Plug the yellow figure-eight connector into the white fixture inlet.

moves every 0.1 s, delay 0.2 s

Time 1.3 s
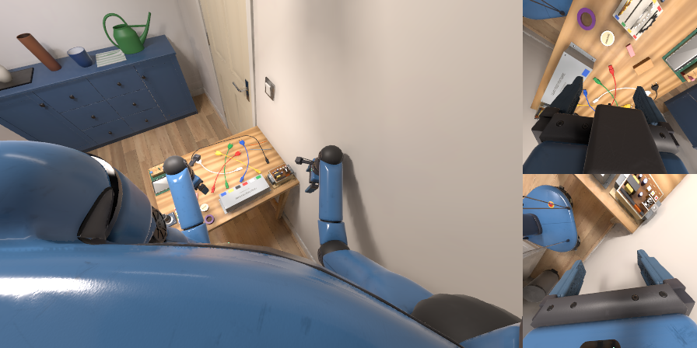C560 R557679343492599510515491598094e559646261 L427686339499599515415492552094e454652259

hold
L504500503501503500500
L510500509503507501496
L517500514504512502500
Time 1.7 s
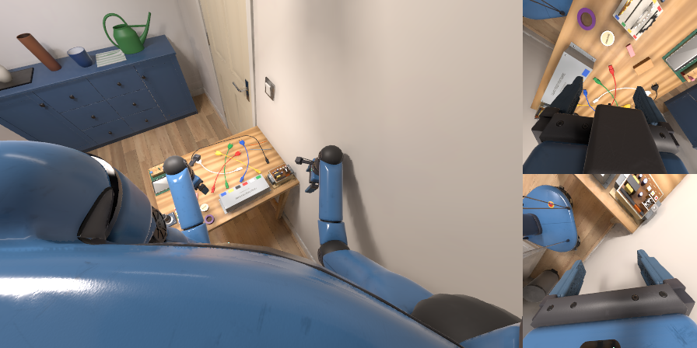C560 R557679343492599510515491598094e559646261 L427686339499599515416492553094e454652259

L523501518504515502492
L525501522505517503500
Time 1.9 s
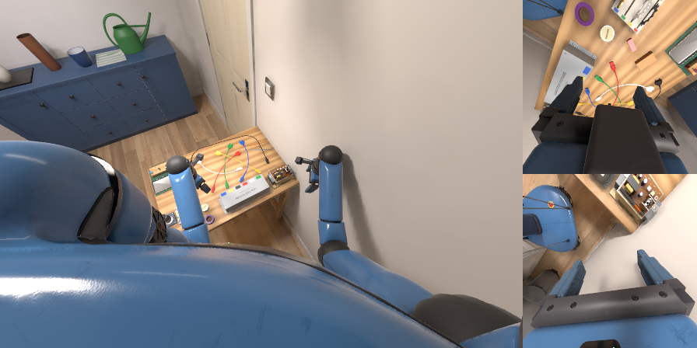C560 R557679343492599510515491598094e559646261 L430686342499598518420489558094e454652259

L526501523505518503496
L527502522504518503500
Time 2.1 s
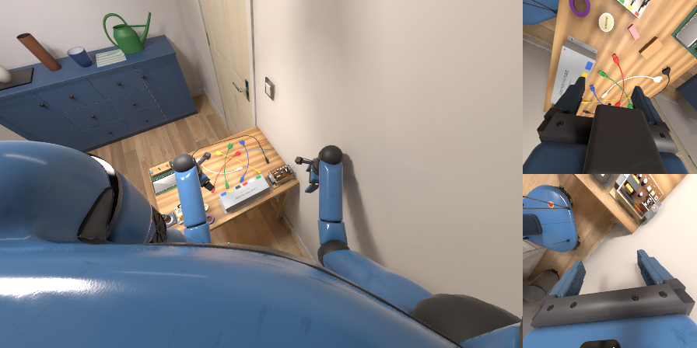C560 R557679343492599510515491598094e559646261 L435686346500598521428486568086e454652260

L528502522504517503495
L528502523504517504500
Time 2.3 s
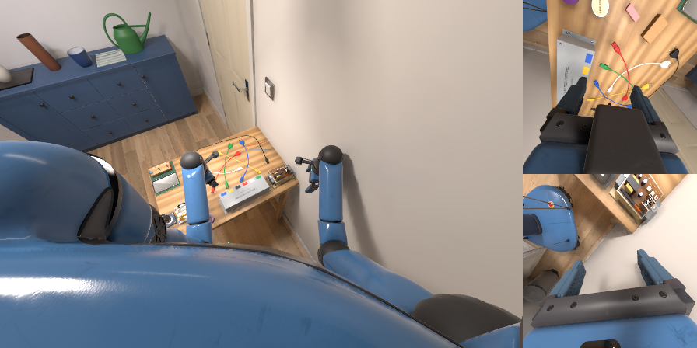C560 R557679343492599510515491598094e559646261 L441687351500597524439481577082e453652261

L528503523504518504496
L528503523503518504500
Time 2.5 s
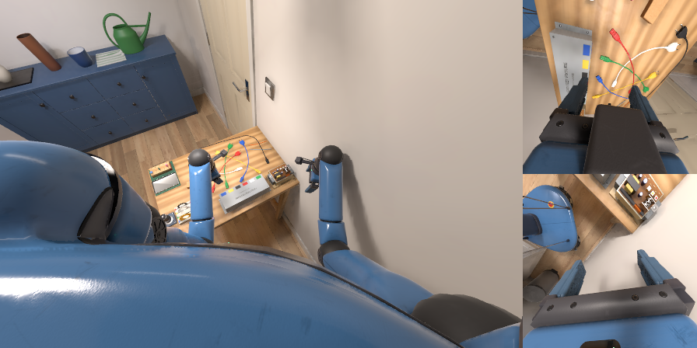C560 R557679343492599510515491598094e559646261 L448687357501596527450477583077e453651263

L528503523502517504496
L528503523502517504500
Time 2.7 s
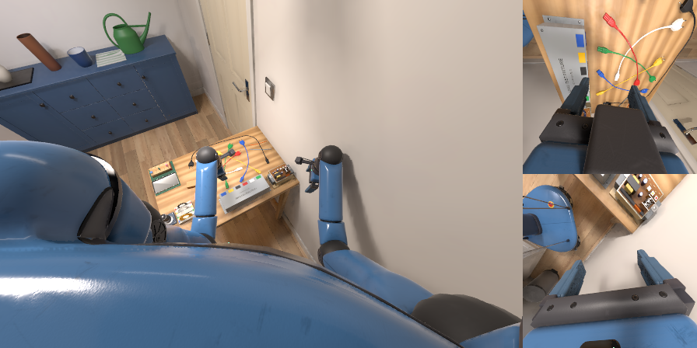C560 R557679343492599510515491598094e559646261 L454688362501596529463474589073e454651266

L528503522502518504496
L528503521502518505500
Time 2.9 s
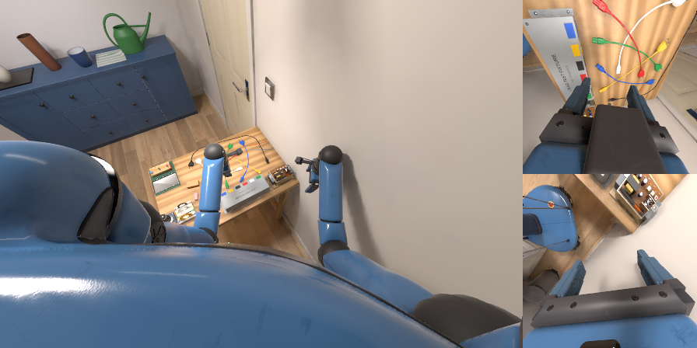C560 R557679343492599510515491598094e559646261 L460689367502595530476471593069e454651271

L527503521502518505496
L526503521501518504500
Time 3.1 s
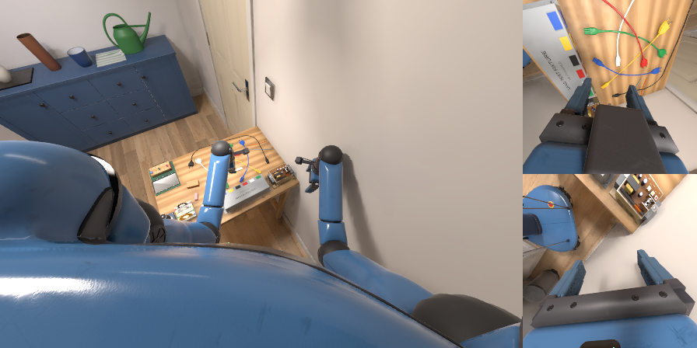C560 R557679343492599510515491598094e559646261 L467690372503595531491469595065e455650275

L525504520500517504495
L524504519500517504500
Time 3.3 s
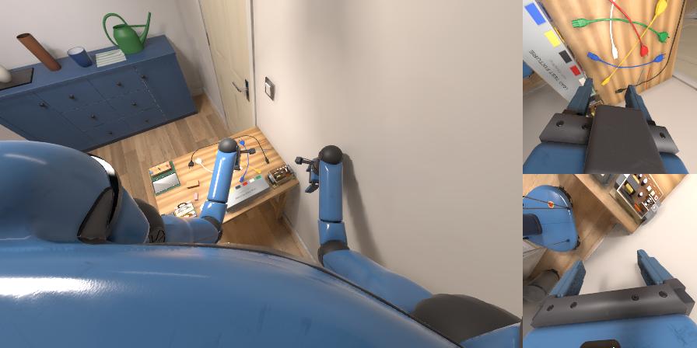C560 R557679343492599510515491598094e559646261 L473690377503595532505468595061e457649280

L523504518500518504500
L523504517500518504500
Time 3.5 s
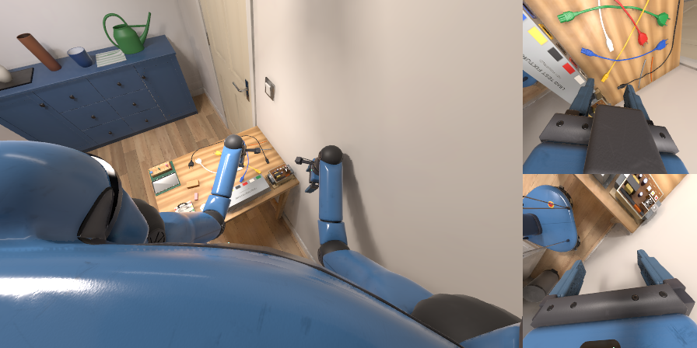C560 R557679343492599510515491598094e559646261 L478692382504595531519469593056e459648285

L522503516500518504500
L518503513500517503500
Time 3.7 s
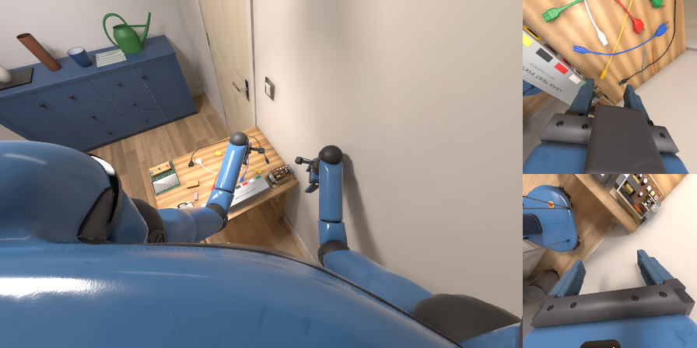C560 R557679343492599510515491598094e559646261 L483693386505595530533470590056e461646290

L515503511500514502500
L511502508500511502500
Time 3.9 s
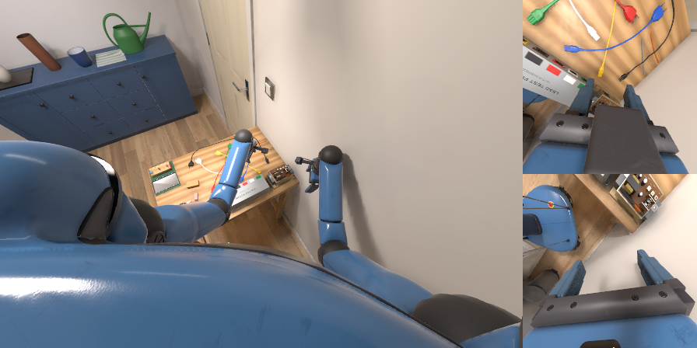C560 R557679343492599510515491598094e559646261 L488693389506596529546472584056e463644294

L507501505500508502500
L504501503500505501500
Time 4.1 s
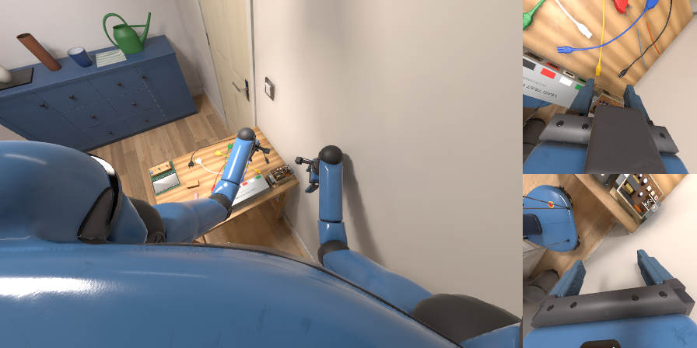C560 R556679343492599510515491598094e559646261 L491694391507596528555473579056e464642297

hold
hold
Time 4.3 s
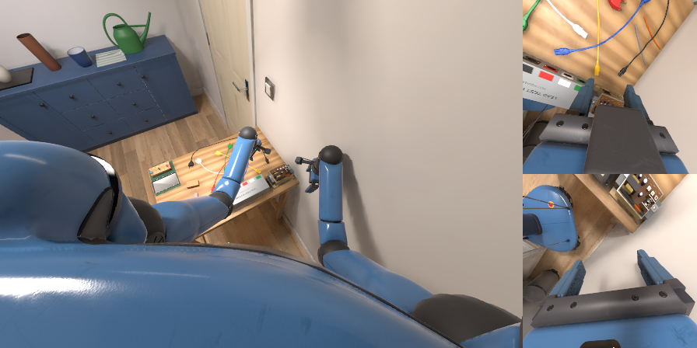C560 R557679343492599510515491598094e559646261 L492695392507596527559474576056e465641299

hold
hold
hold
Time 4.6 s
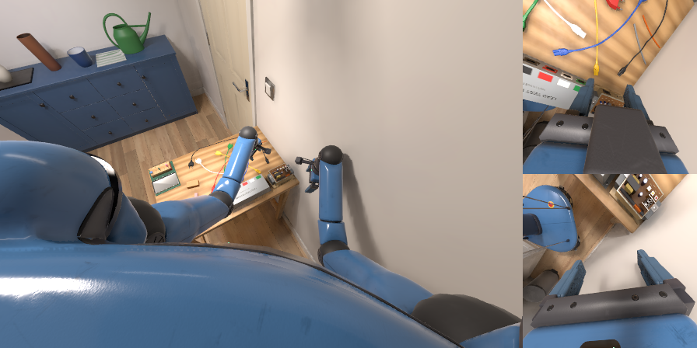C560 R557679343492599510515491598094e559646261 L493695393508596528560473575056e466641300

R500504500e500505500 L500504500e500505500
R500512500e500513500 L500512500e500513500
R500520499e500519499 L500520500e500519500
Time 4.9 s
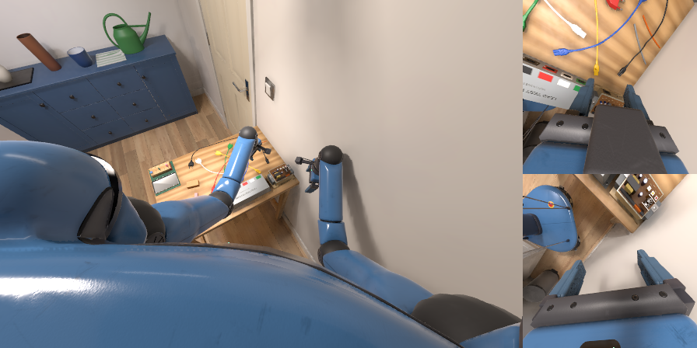C560 R557679343492599510515491598094e559646261 L493695393508596528560473575056e466641300

R500525500e500521498 L500525500e500520500
R500525500e500521499 L500525500e500520500
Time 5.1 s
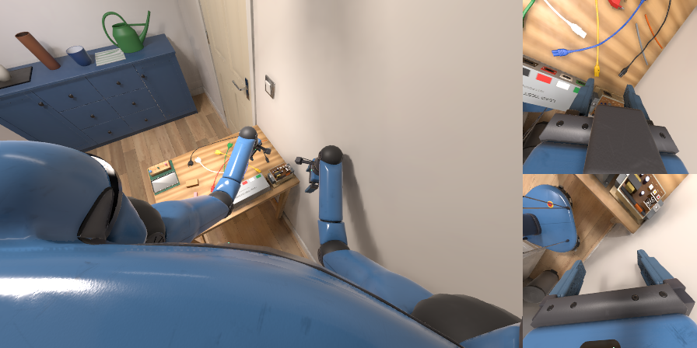C560 R557679343492599510515491598094e559645262 L493695393508596528560473576056e466640300

R500520500e500520500 L500520500e500520500
R500518500e500520500 L500518499e500520500
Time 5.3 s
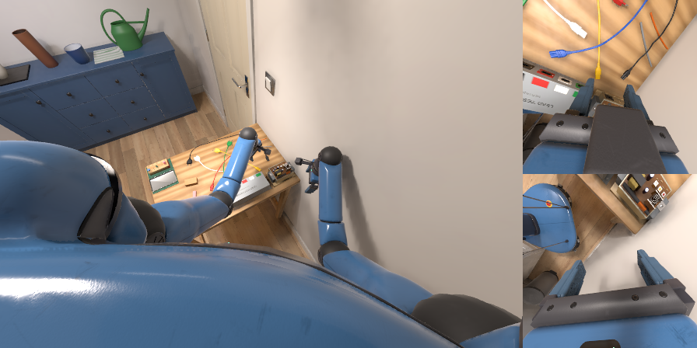C560 R557681343492599510515491598094e559645261 L493696392508596527560474576056e466640300

R500519500e500520500 L500518499e500520500
R500520500e500520500 L500519500e500520500
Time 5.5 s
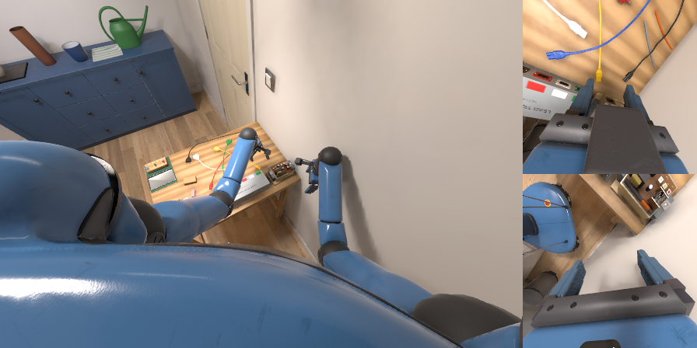C560 R557681343492599510515491598094e559645261 L493696392508596527560473576056e466640300

R500516500e500520501 L500516500e500520500
R500509500e500516502 L500510500e500516500
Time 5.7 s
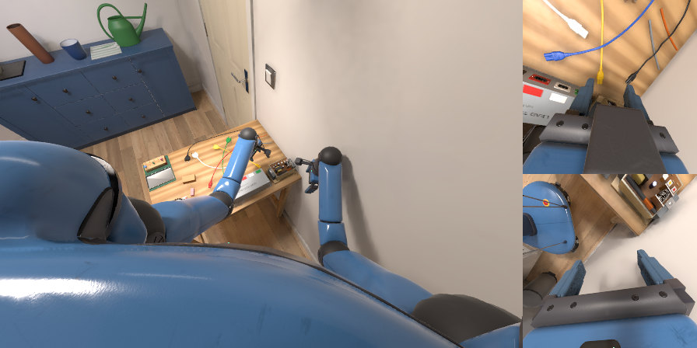C560 R557681343492599510515491598094e559645261 L493696392508596527560473576056e466640300

hold
hold
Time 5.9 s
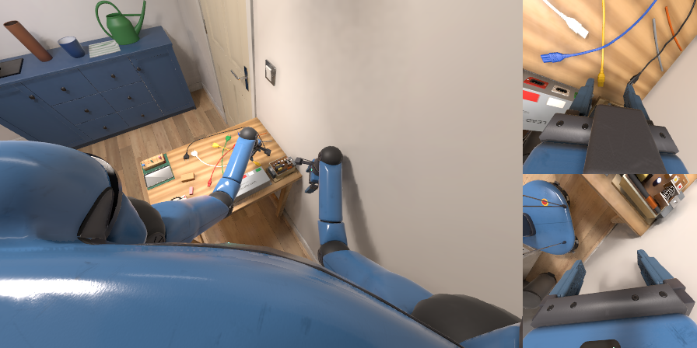C560 R557680343492599510515491598094e559645261 L493695392508596528560473576056e466640300

hold
hold
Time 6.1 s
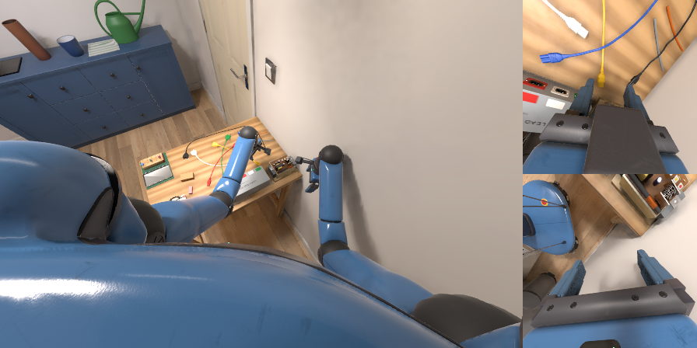C560 R557679343492599510515491598094e559646261 L493694392508596528560473576056e466641299

hold
L502509501494499501482
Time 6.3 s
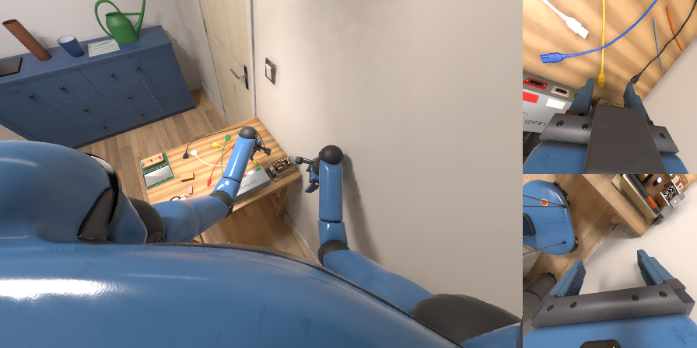C560 R557679343492599510515491598094e559646262 L493695393508596528560473576056e466641300

L504518501487498503500
L503525501485498504500
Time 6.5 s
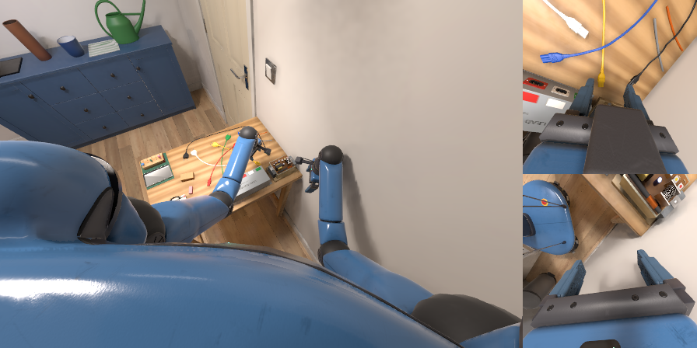C560 R557679343492599510515491598094e559646262 L493695393508596526560475576056e466641300

L502531499486498504500
L501529498489499503500
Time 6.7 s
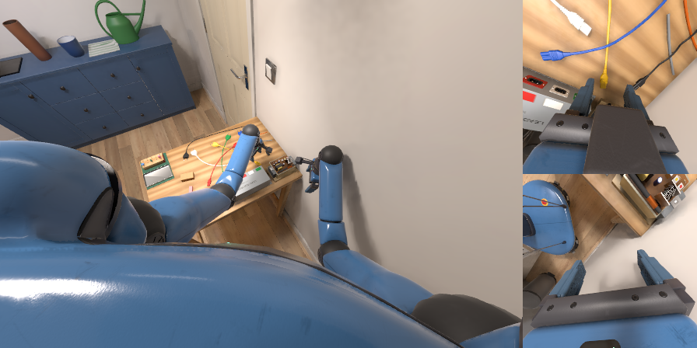C560 R557679343492599510515491598094e559646262 L494700393505599515559485579054e468638306

L500524498493499502500
L499517498496499501500
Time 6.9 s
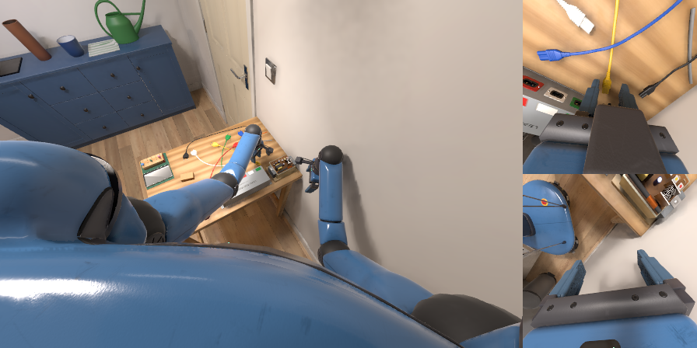C560 R556679343492599510515491598094e559646261 L494707392501600505558495581038e470632313

L499510498
L500505499
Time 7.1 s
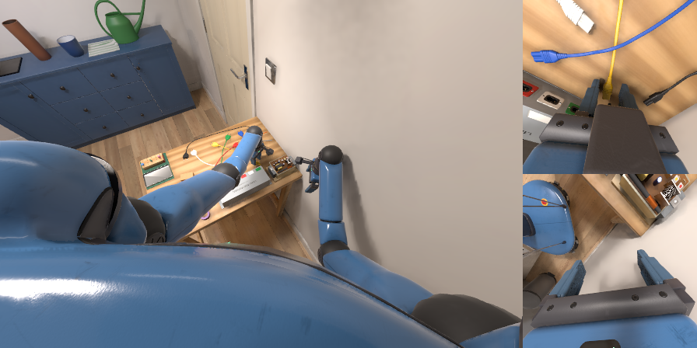C560 R556679343492599510515491598094e559646261 L494712392500600500558500582038e472627319

hold
hold
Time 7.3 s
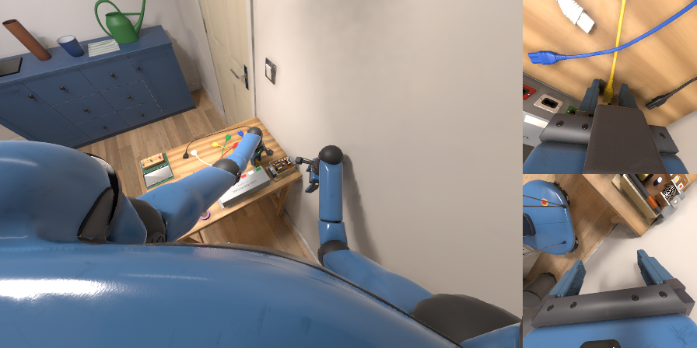C560 R557679343492599510515491598094e559646261 L494714392500600499558500582038e472624322

L500500500500500500462
hold
hold
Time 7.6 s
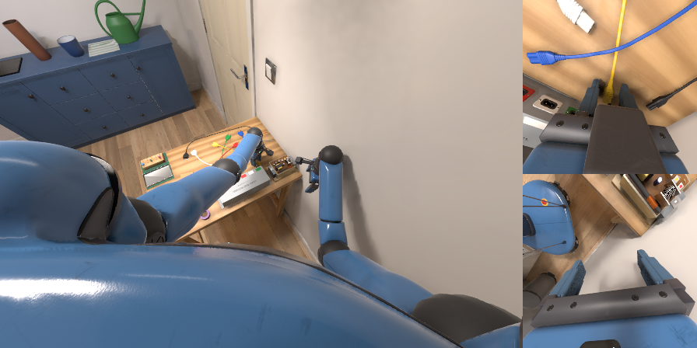C560 R557679343492599510515491598094e559646261 L494714392500600500558500582038e473624322

hold
hold
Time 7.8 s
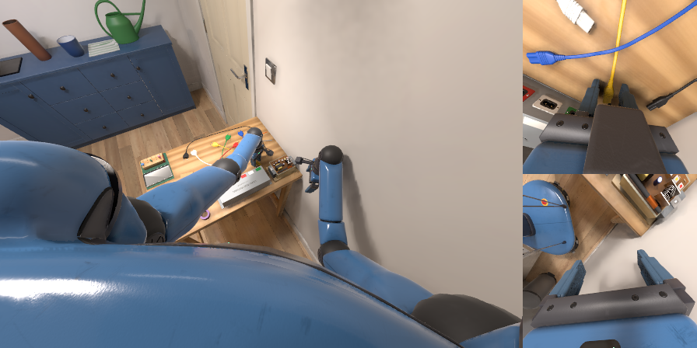C560 R557679343492599510515491598094e559646261 L494715392500600500558500582038e473624322

hold
hold
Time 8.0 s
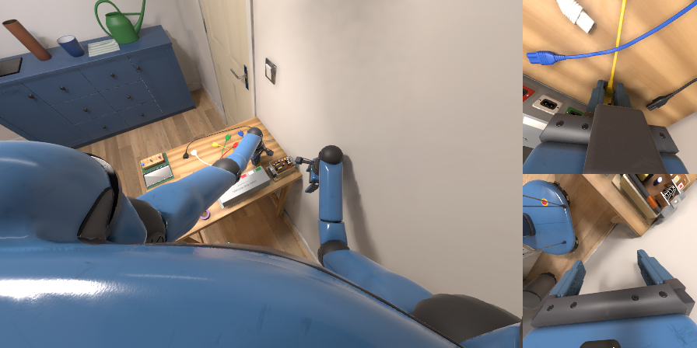C560 R557679343492599510515491598094e559646261 L494715392500600500558500582019e473624322

hold
hold
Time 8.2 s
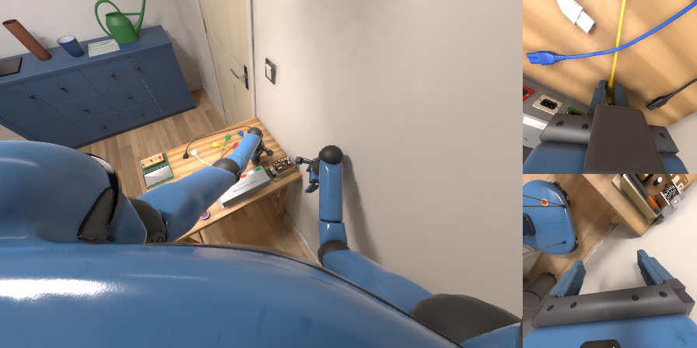C560 R557679343492599510515491598094e559646261 L494715392500600500558500582018e473624322

L498494501500502500500
L494490501500504500500
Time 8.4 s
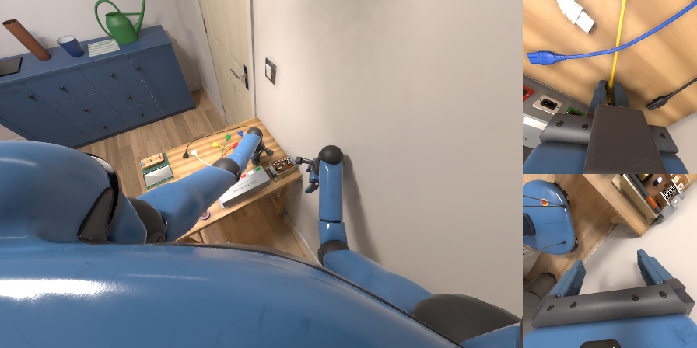C560 R557679343492599510515491598094e559646261 L494715392500600500558500582018e473624322

L488491498500509500500
L483493495501514500500
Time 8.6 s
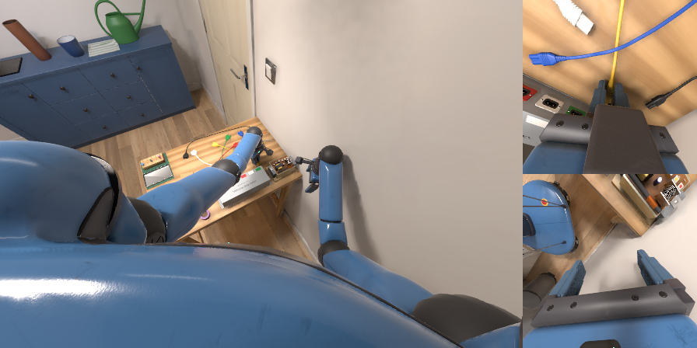C560 R557679343492599510515491598094e559646261 L493713392500600500559500580018e472624321

L481493492501515500500
L480493489500515501500
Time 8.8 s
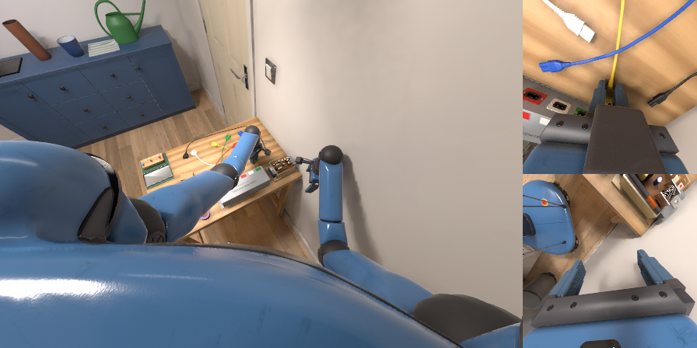C560 R556679343492599510515491598094e559646261 L490711392500600500566500575018e470627319

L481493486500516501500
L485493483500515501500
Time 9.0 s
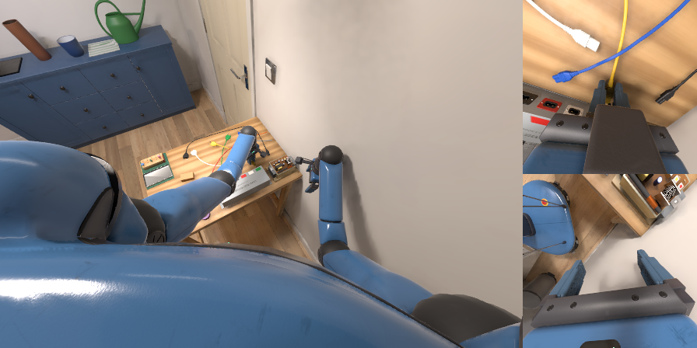C560 R557679343492599510515491598094e559646261 L486709390500600501574499567018e468631315

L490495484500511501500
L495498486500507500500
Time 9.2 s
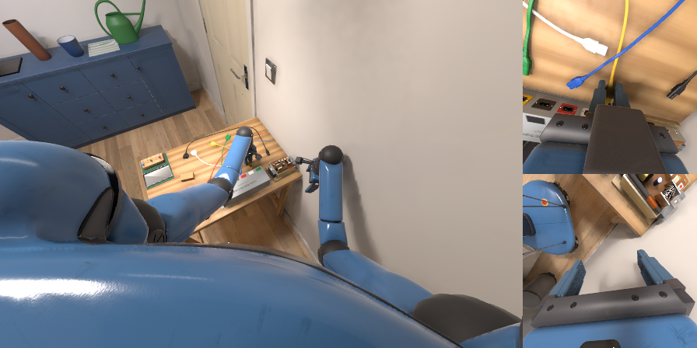C560 R557679343492599510515491598094e559646261 L482708386500600501582500557018e465635310

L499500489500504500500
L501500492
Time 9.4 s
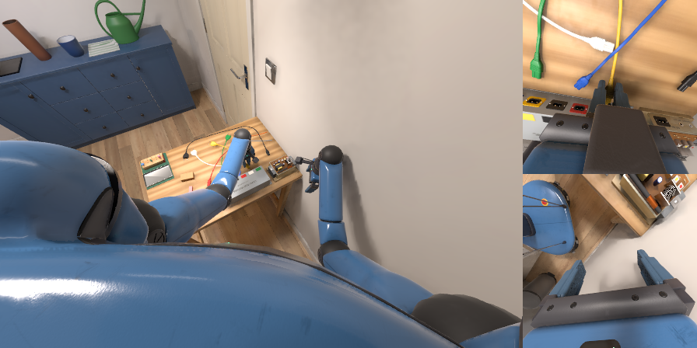C560 R557679343492599510515491598094e559646261 L480707383499600501586500551018e464638305

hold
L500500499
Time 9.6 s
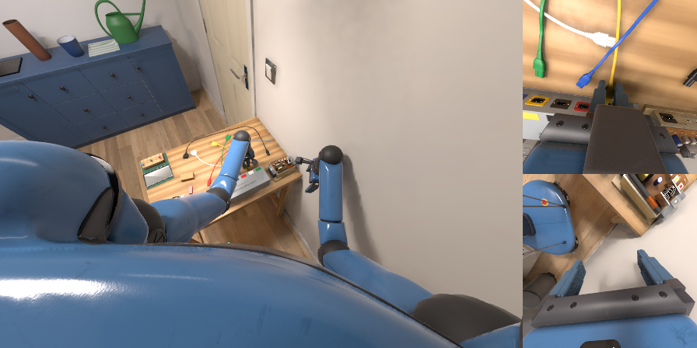C560 R557679343492599510515491598094e559646261 L480707381500600501587500549018e463640303

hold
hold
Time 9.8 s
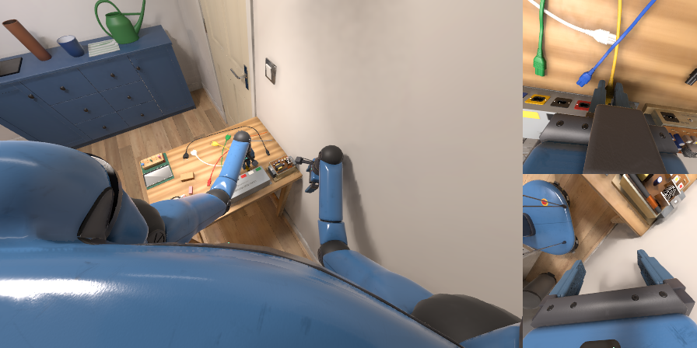C560 R557679343492599510515491598094e559646261 L480707380499600501587500549018e463641302

hold
hold
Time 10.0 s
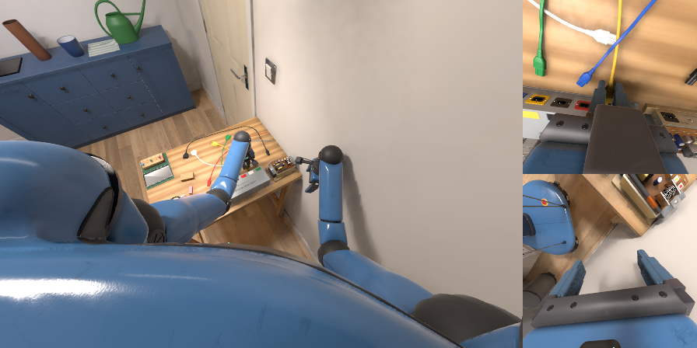C560 R557679343492599510515491598094e559646261 L480707380499600501587500549018e463641302

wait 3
L501499498503500502500
L503499496507500504500
L504499495508500505500
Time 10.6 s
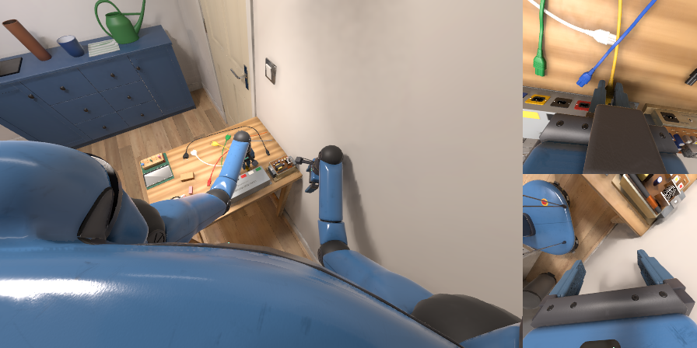C560 R557679343492599510515491598094e559646261 L480707380499600501587500549018e463641302

L503499495507500504500
L503499494504500502500
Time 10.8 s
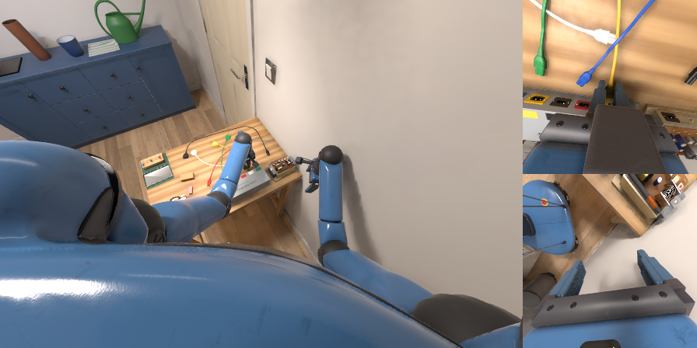C560 R557679343492599510515491598094e559646261 L481707379496600506587500549018e464642298

L503500494
L502500495
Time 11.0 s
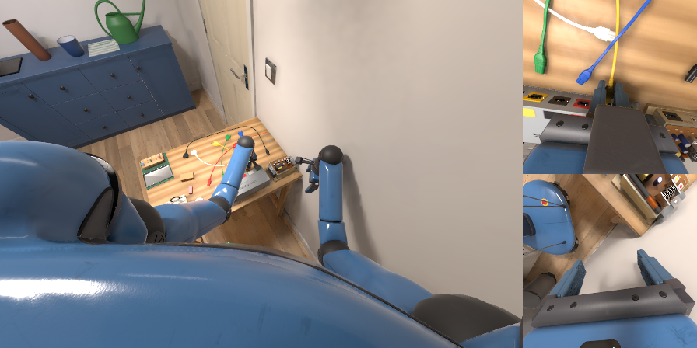C560 R557679343492599510515491598094e559646261 L481707378493599512587500549018e464644295

L502500495
hold
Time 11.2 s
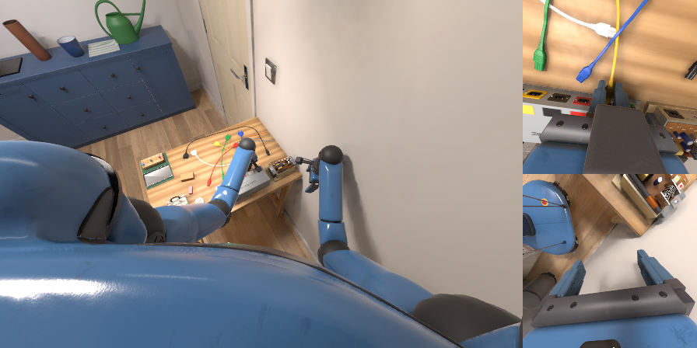C560 R557679343492599510515491598094e559646262 L482707377493599513587500549018e464645293

hold
L501499498
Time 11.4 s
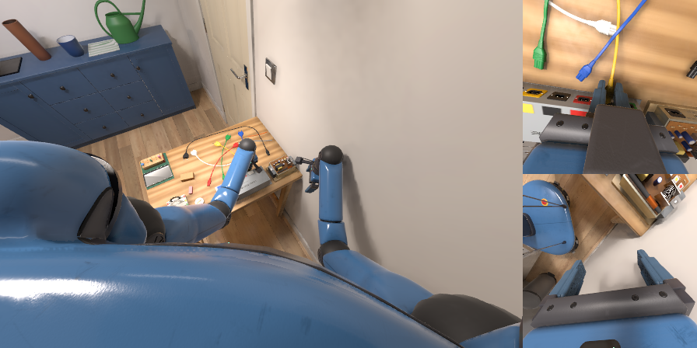C560 R557679343492599510515491598094e559646261 L483707376493599513587500549018e464645292

hold
hold
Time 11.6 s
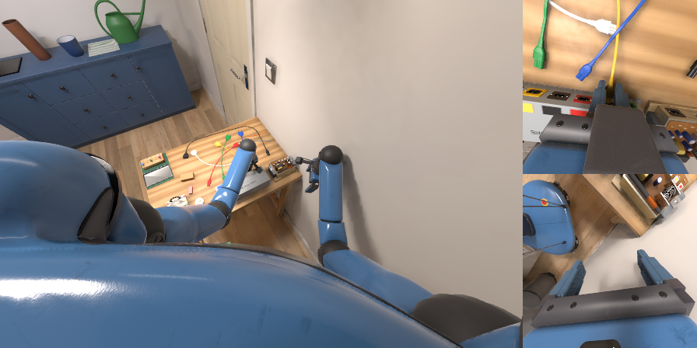C560 R557679343492599510515491598094e559646261 L483707376493599513587500549018e464645292

L502499497
L503499495
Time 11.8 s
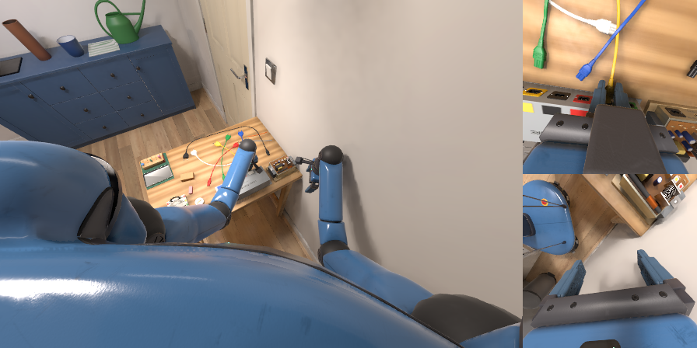C560 R557679343492599510515491598094e559646261 L483707376492599513587500549018e464645292

L503499494497500498500
L503499495495500497500
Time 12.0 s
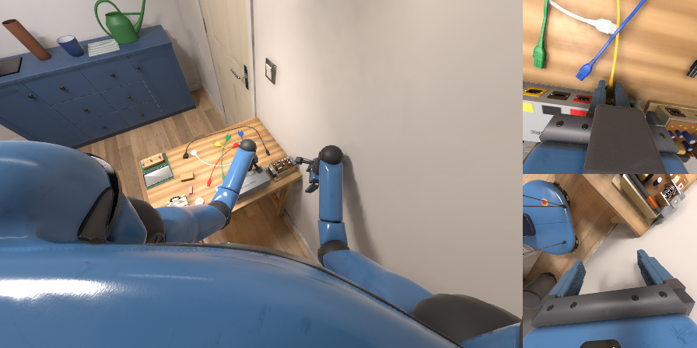C560 R557679343492599510515491598094e559646261 L483707376492599513587500549018e464645291

L503499495496500498500
L504499493
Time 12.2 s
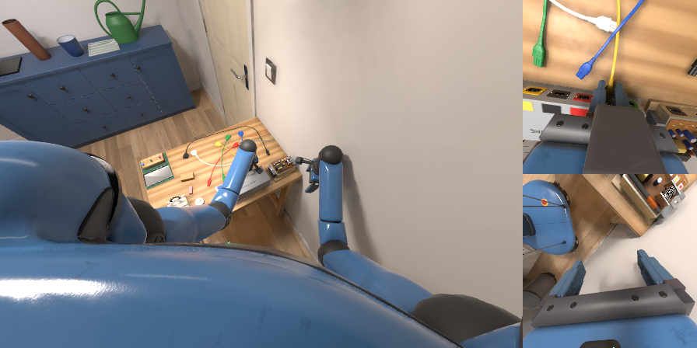C560 R557679343492599510515491598094e559646261 L483707375493599512587500549018e464645291

L505499491
L506499490
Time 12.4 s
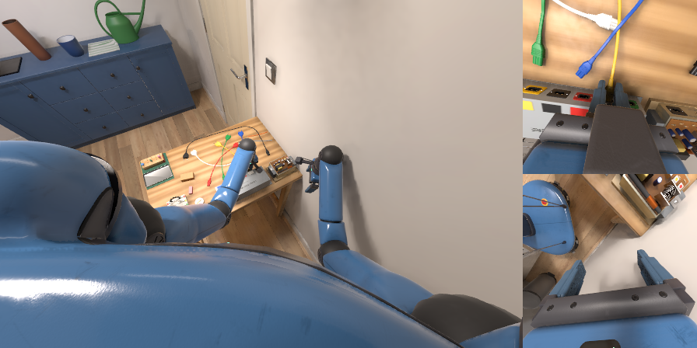C560 R557679343492599510515491598094e559646261 L483707374494599510587500549018e464645292

L506499489
L506499489
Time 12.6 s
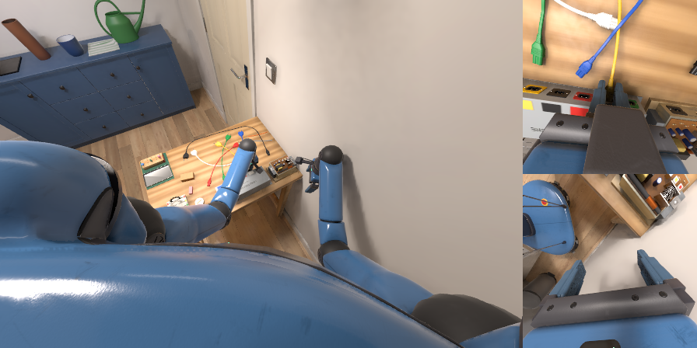C560 R557679343492599510515491598094e559646260 L484707374494599510587500549018e464645291

R501499498
hold
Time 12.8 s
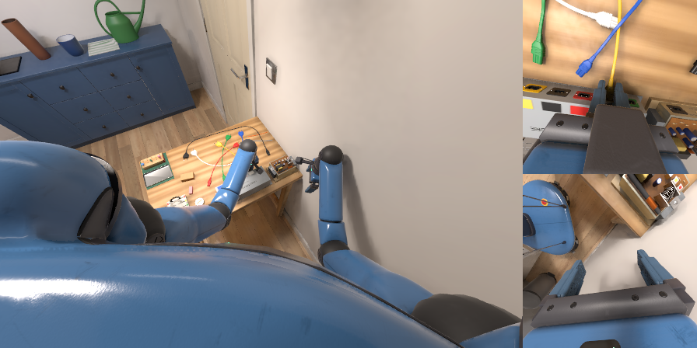C560 R557679343492599510515491598094e559646260 L484707373494599511587500549018e464645290

L503499495
L501499498
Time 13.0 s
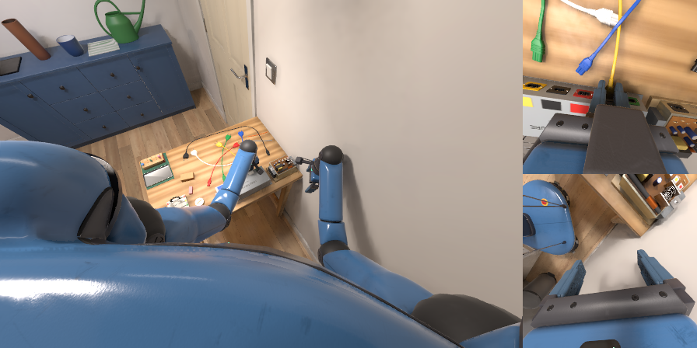C560 R557679343492599510515491598094e559646261 L484707373494599511587500549018e464645290

R501499498 L500499500
L499499502
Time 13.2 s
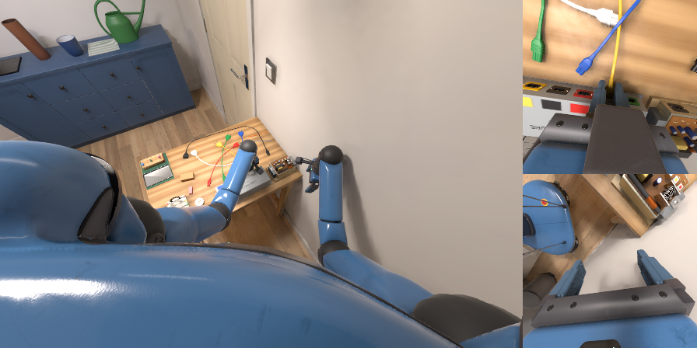C560 R557679343492599510515491598094e559646261 L485707373494599510587500549018e464645290

L499499503
R500500500
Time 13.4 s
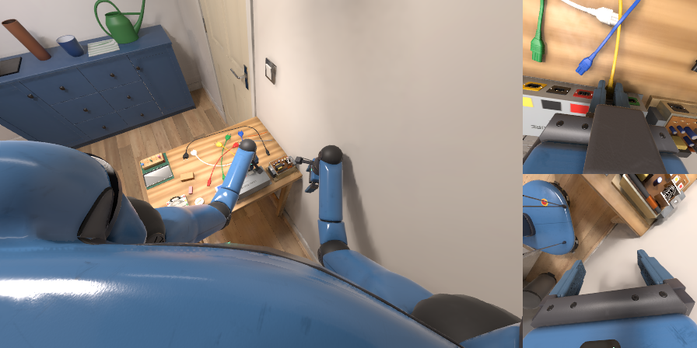C560 R557679343492599510515491598094e559646261 L484707374495599509587500549018e464645292

R499500501 L499499503
hold
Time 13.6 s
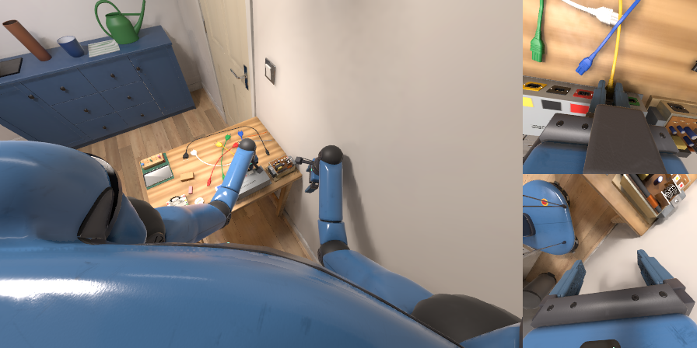C559 R556679344492599510515491598094e558646262 L484707374495600508587500549018e463645293

hold
hold
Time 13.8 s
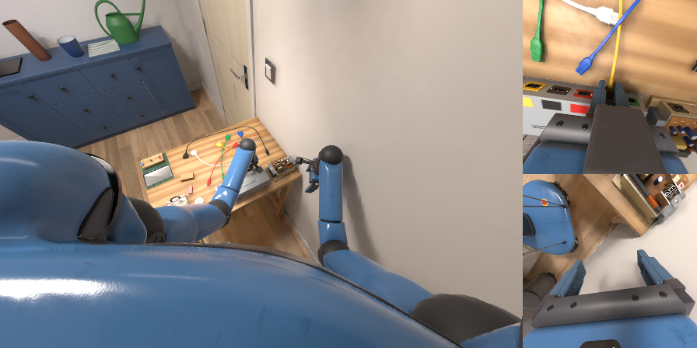C560 R556679344492599510515491598094e559646262 L484707374495600508587500549018e464645293

L499499502501500500529
hold
hold
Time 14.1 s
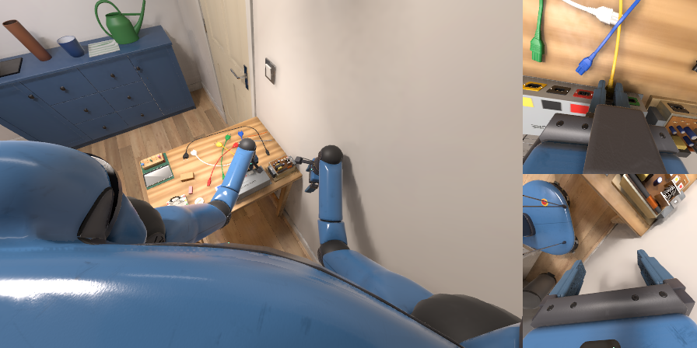C560 R556679344492599510515491598094e558646262 L484707374495600508587500549018e464645293

L500498501500500500533
L499491502
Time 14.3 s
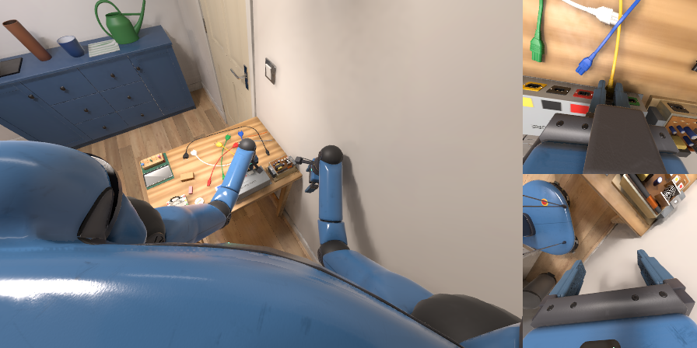C560 R556679343492599510515491598094e558646262 L484707374495600508587500549023e464645293

L497481505501501500517
L496472508505501498500
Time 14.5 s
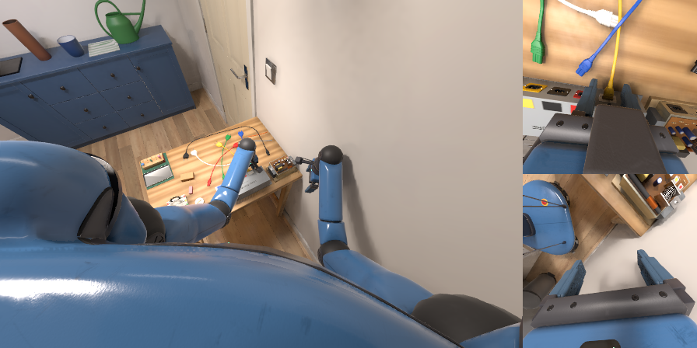C560 R556679343492599510515491598094e559646261 L484707374495600508587500549052e464645292

L497467510508500495513
L498467509511500494500
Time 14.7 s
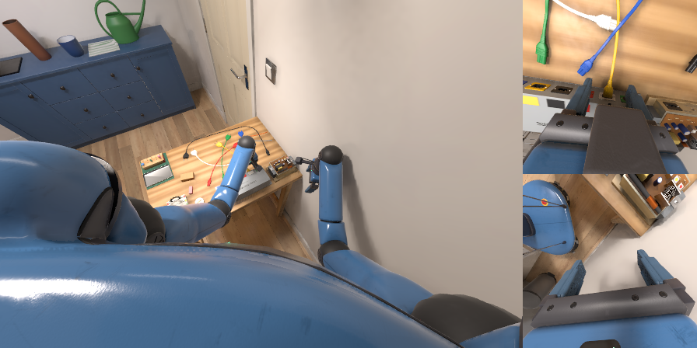C560 R557679343492599510515491598094e559646261 L483703375495599509588500548069e464644293

L498469508512501494512
L498472507509501495500
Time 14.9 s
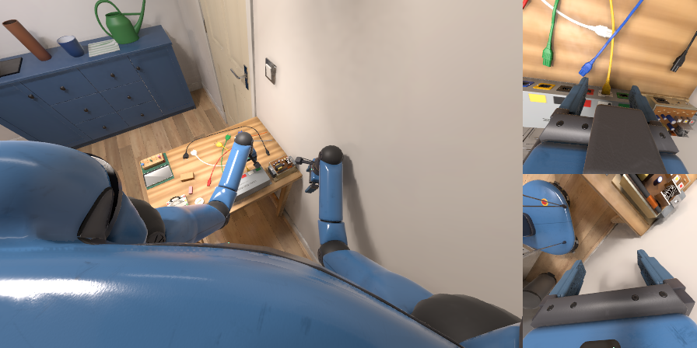C560 R556679343492599510515491598094e559646261 L482695378499599515587493548082e462645292

L499476506506500496500
L499485504
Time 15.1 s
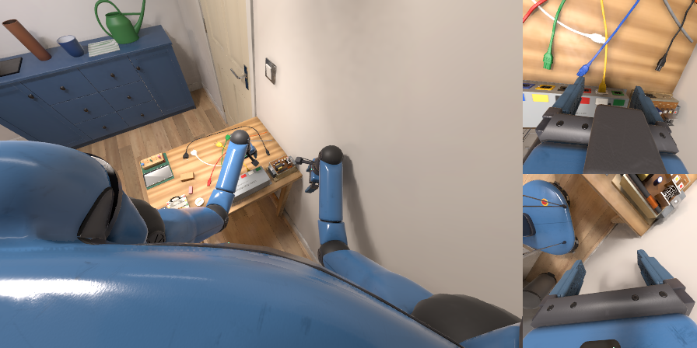C560 R557679343492599510515491598094e559646261 L482688379504597525587485546094e461646289

hold
L500500500
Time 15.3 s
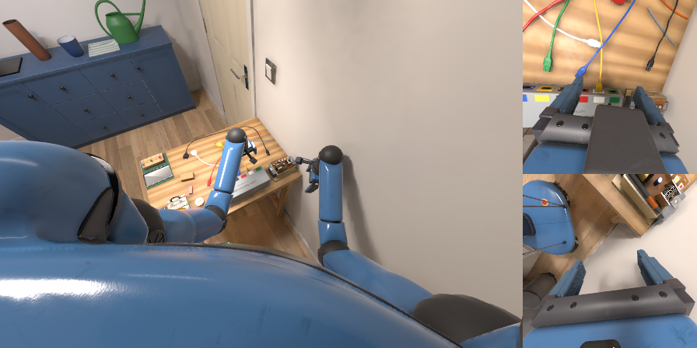C560 R557679343492599510515491598094e559646262 L482683381507595529587480545094e461647288

hold
hold
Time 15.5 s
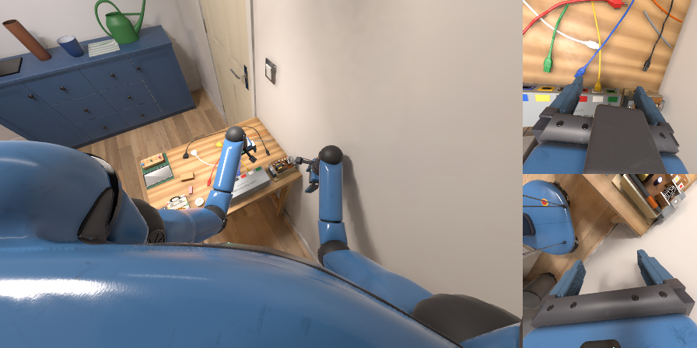C560 R556679343492599510515491598094e559646261 L482681381507595530587479545094e460647288

hold
hold
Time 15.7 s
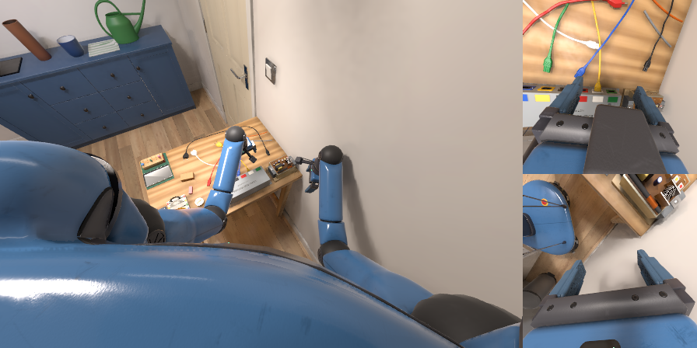C560 R556679343492599510515491598094e559646261 L482681381507595530587479545094e460647288

hold
hold
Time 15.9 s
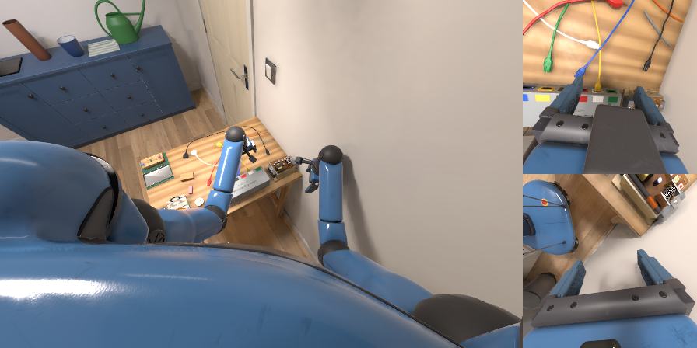C560 R556679343492599510515491598094e559646261 L482681381507595530587479545094e460647288

hold
hold
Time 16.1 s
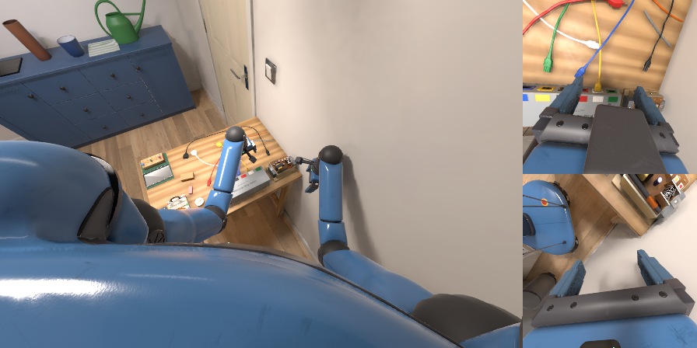C560 R556679343492599510515491598094e559646261 L482681381507595530587479545094e460647288

hold
hold
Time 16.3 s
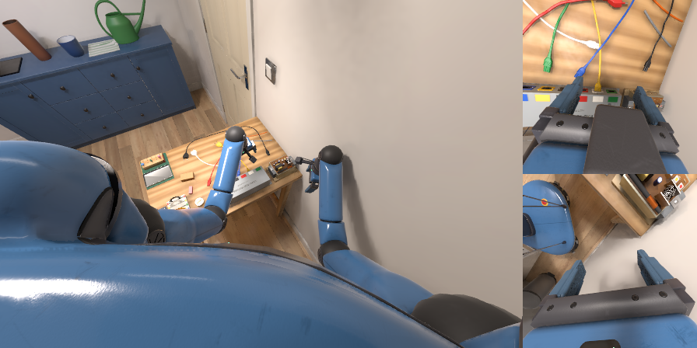C560 R556679343492599510515491598094e559646261 L482681381507595530587479545094e460647288

done
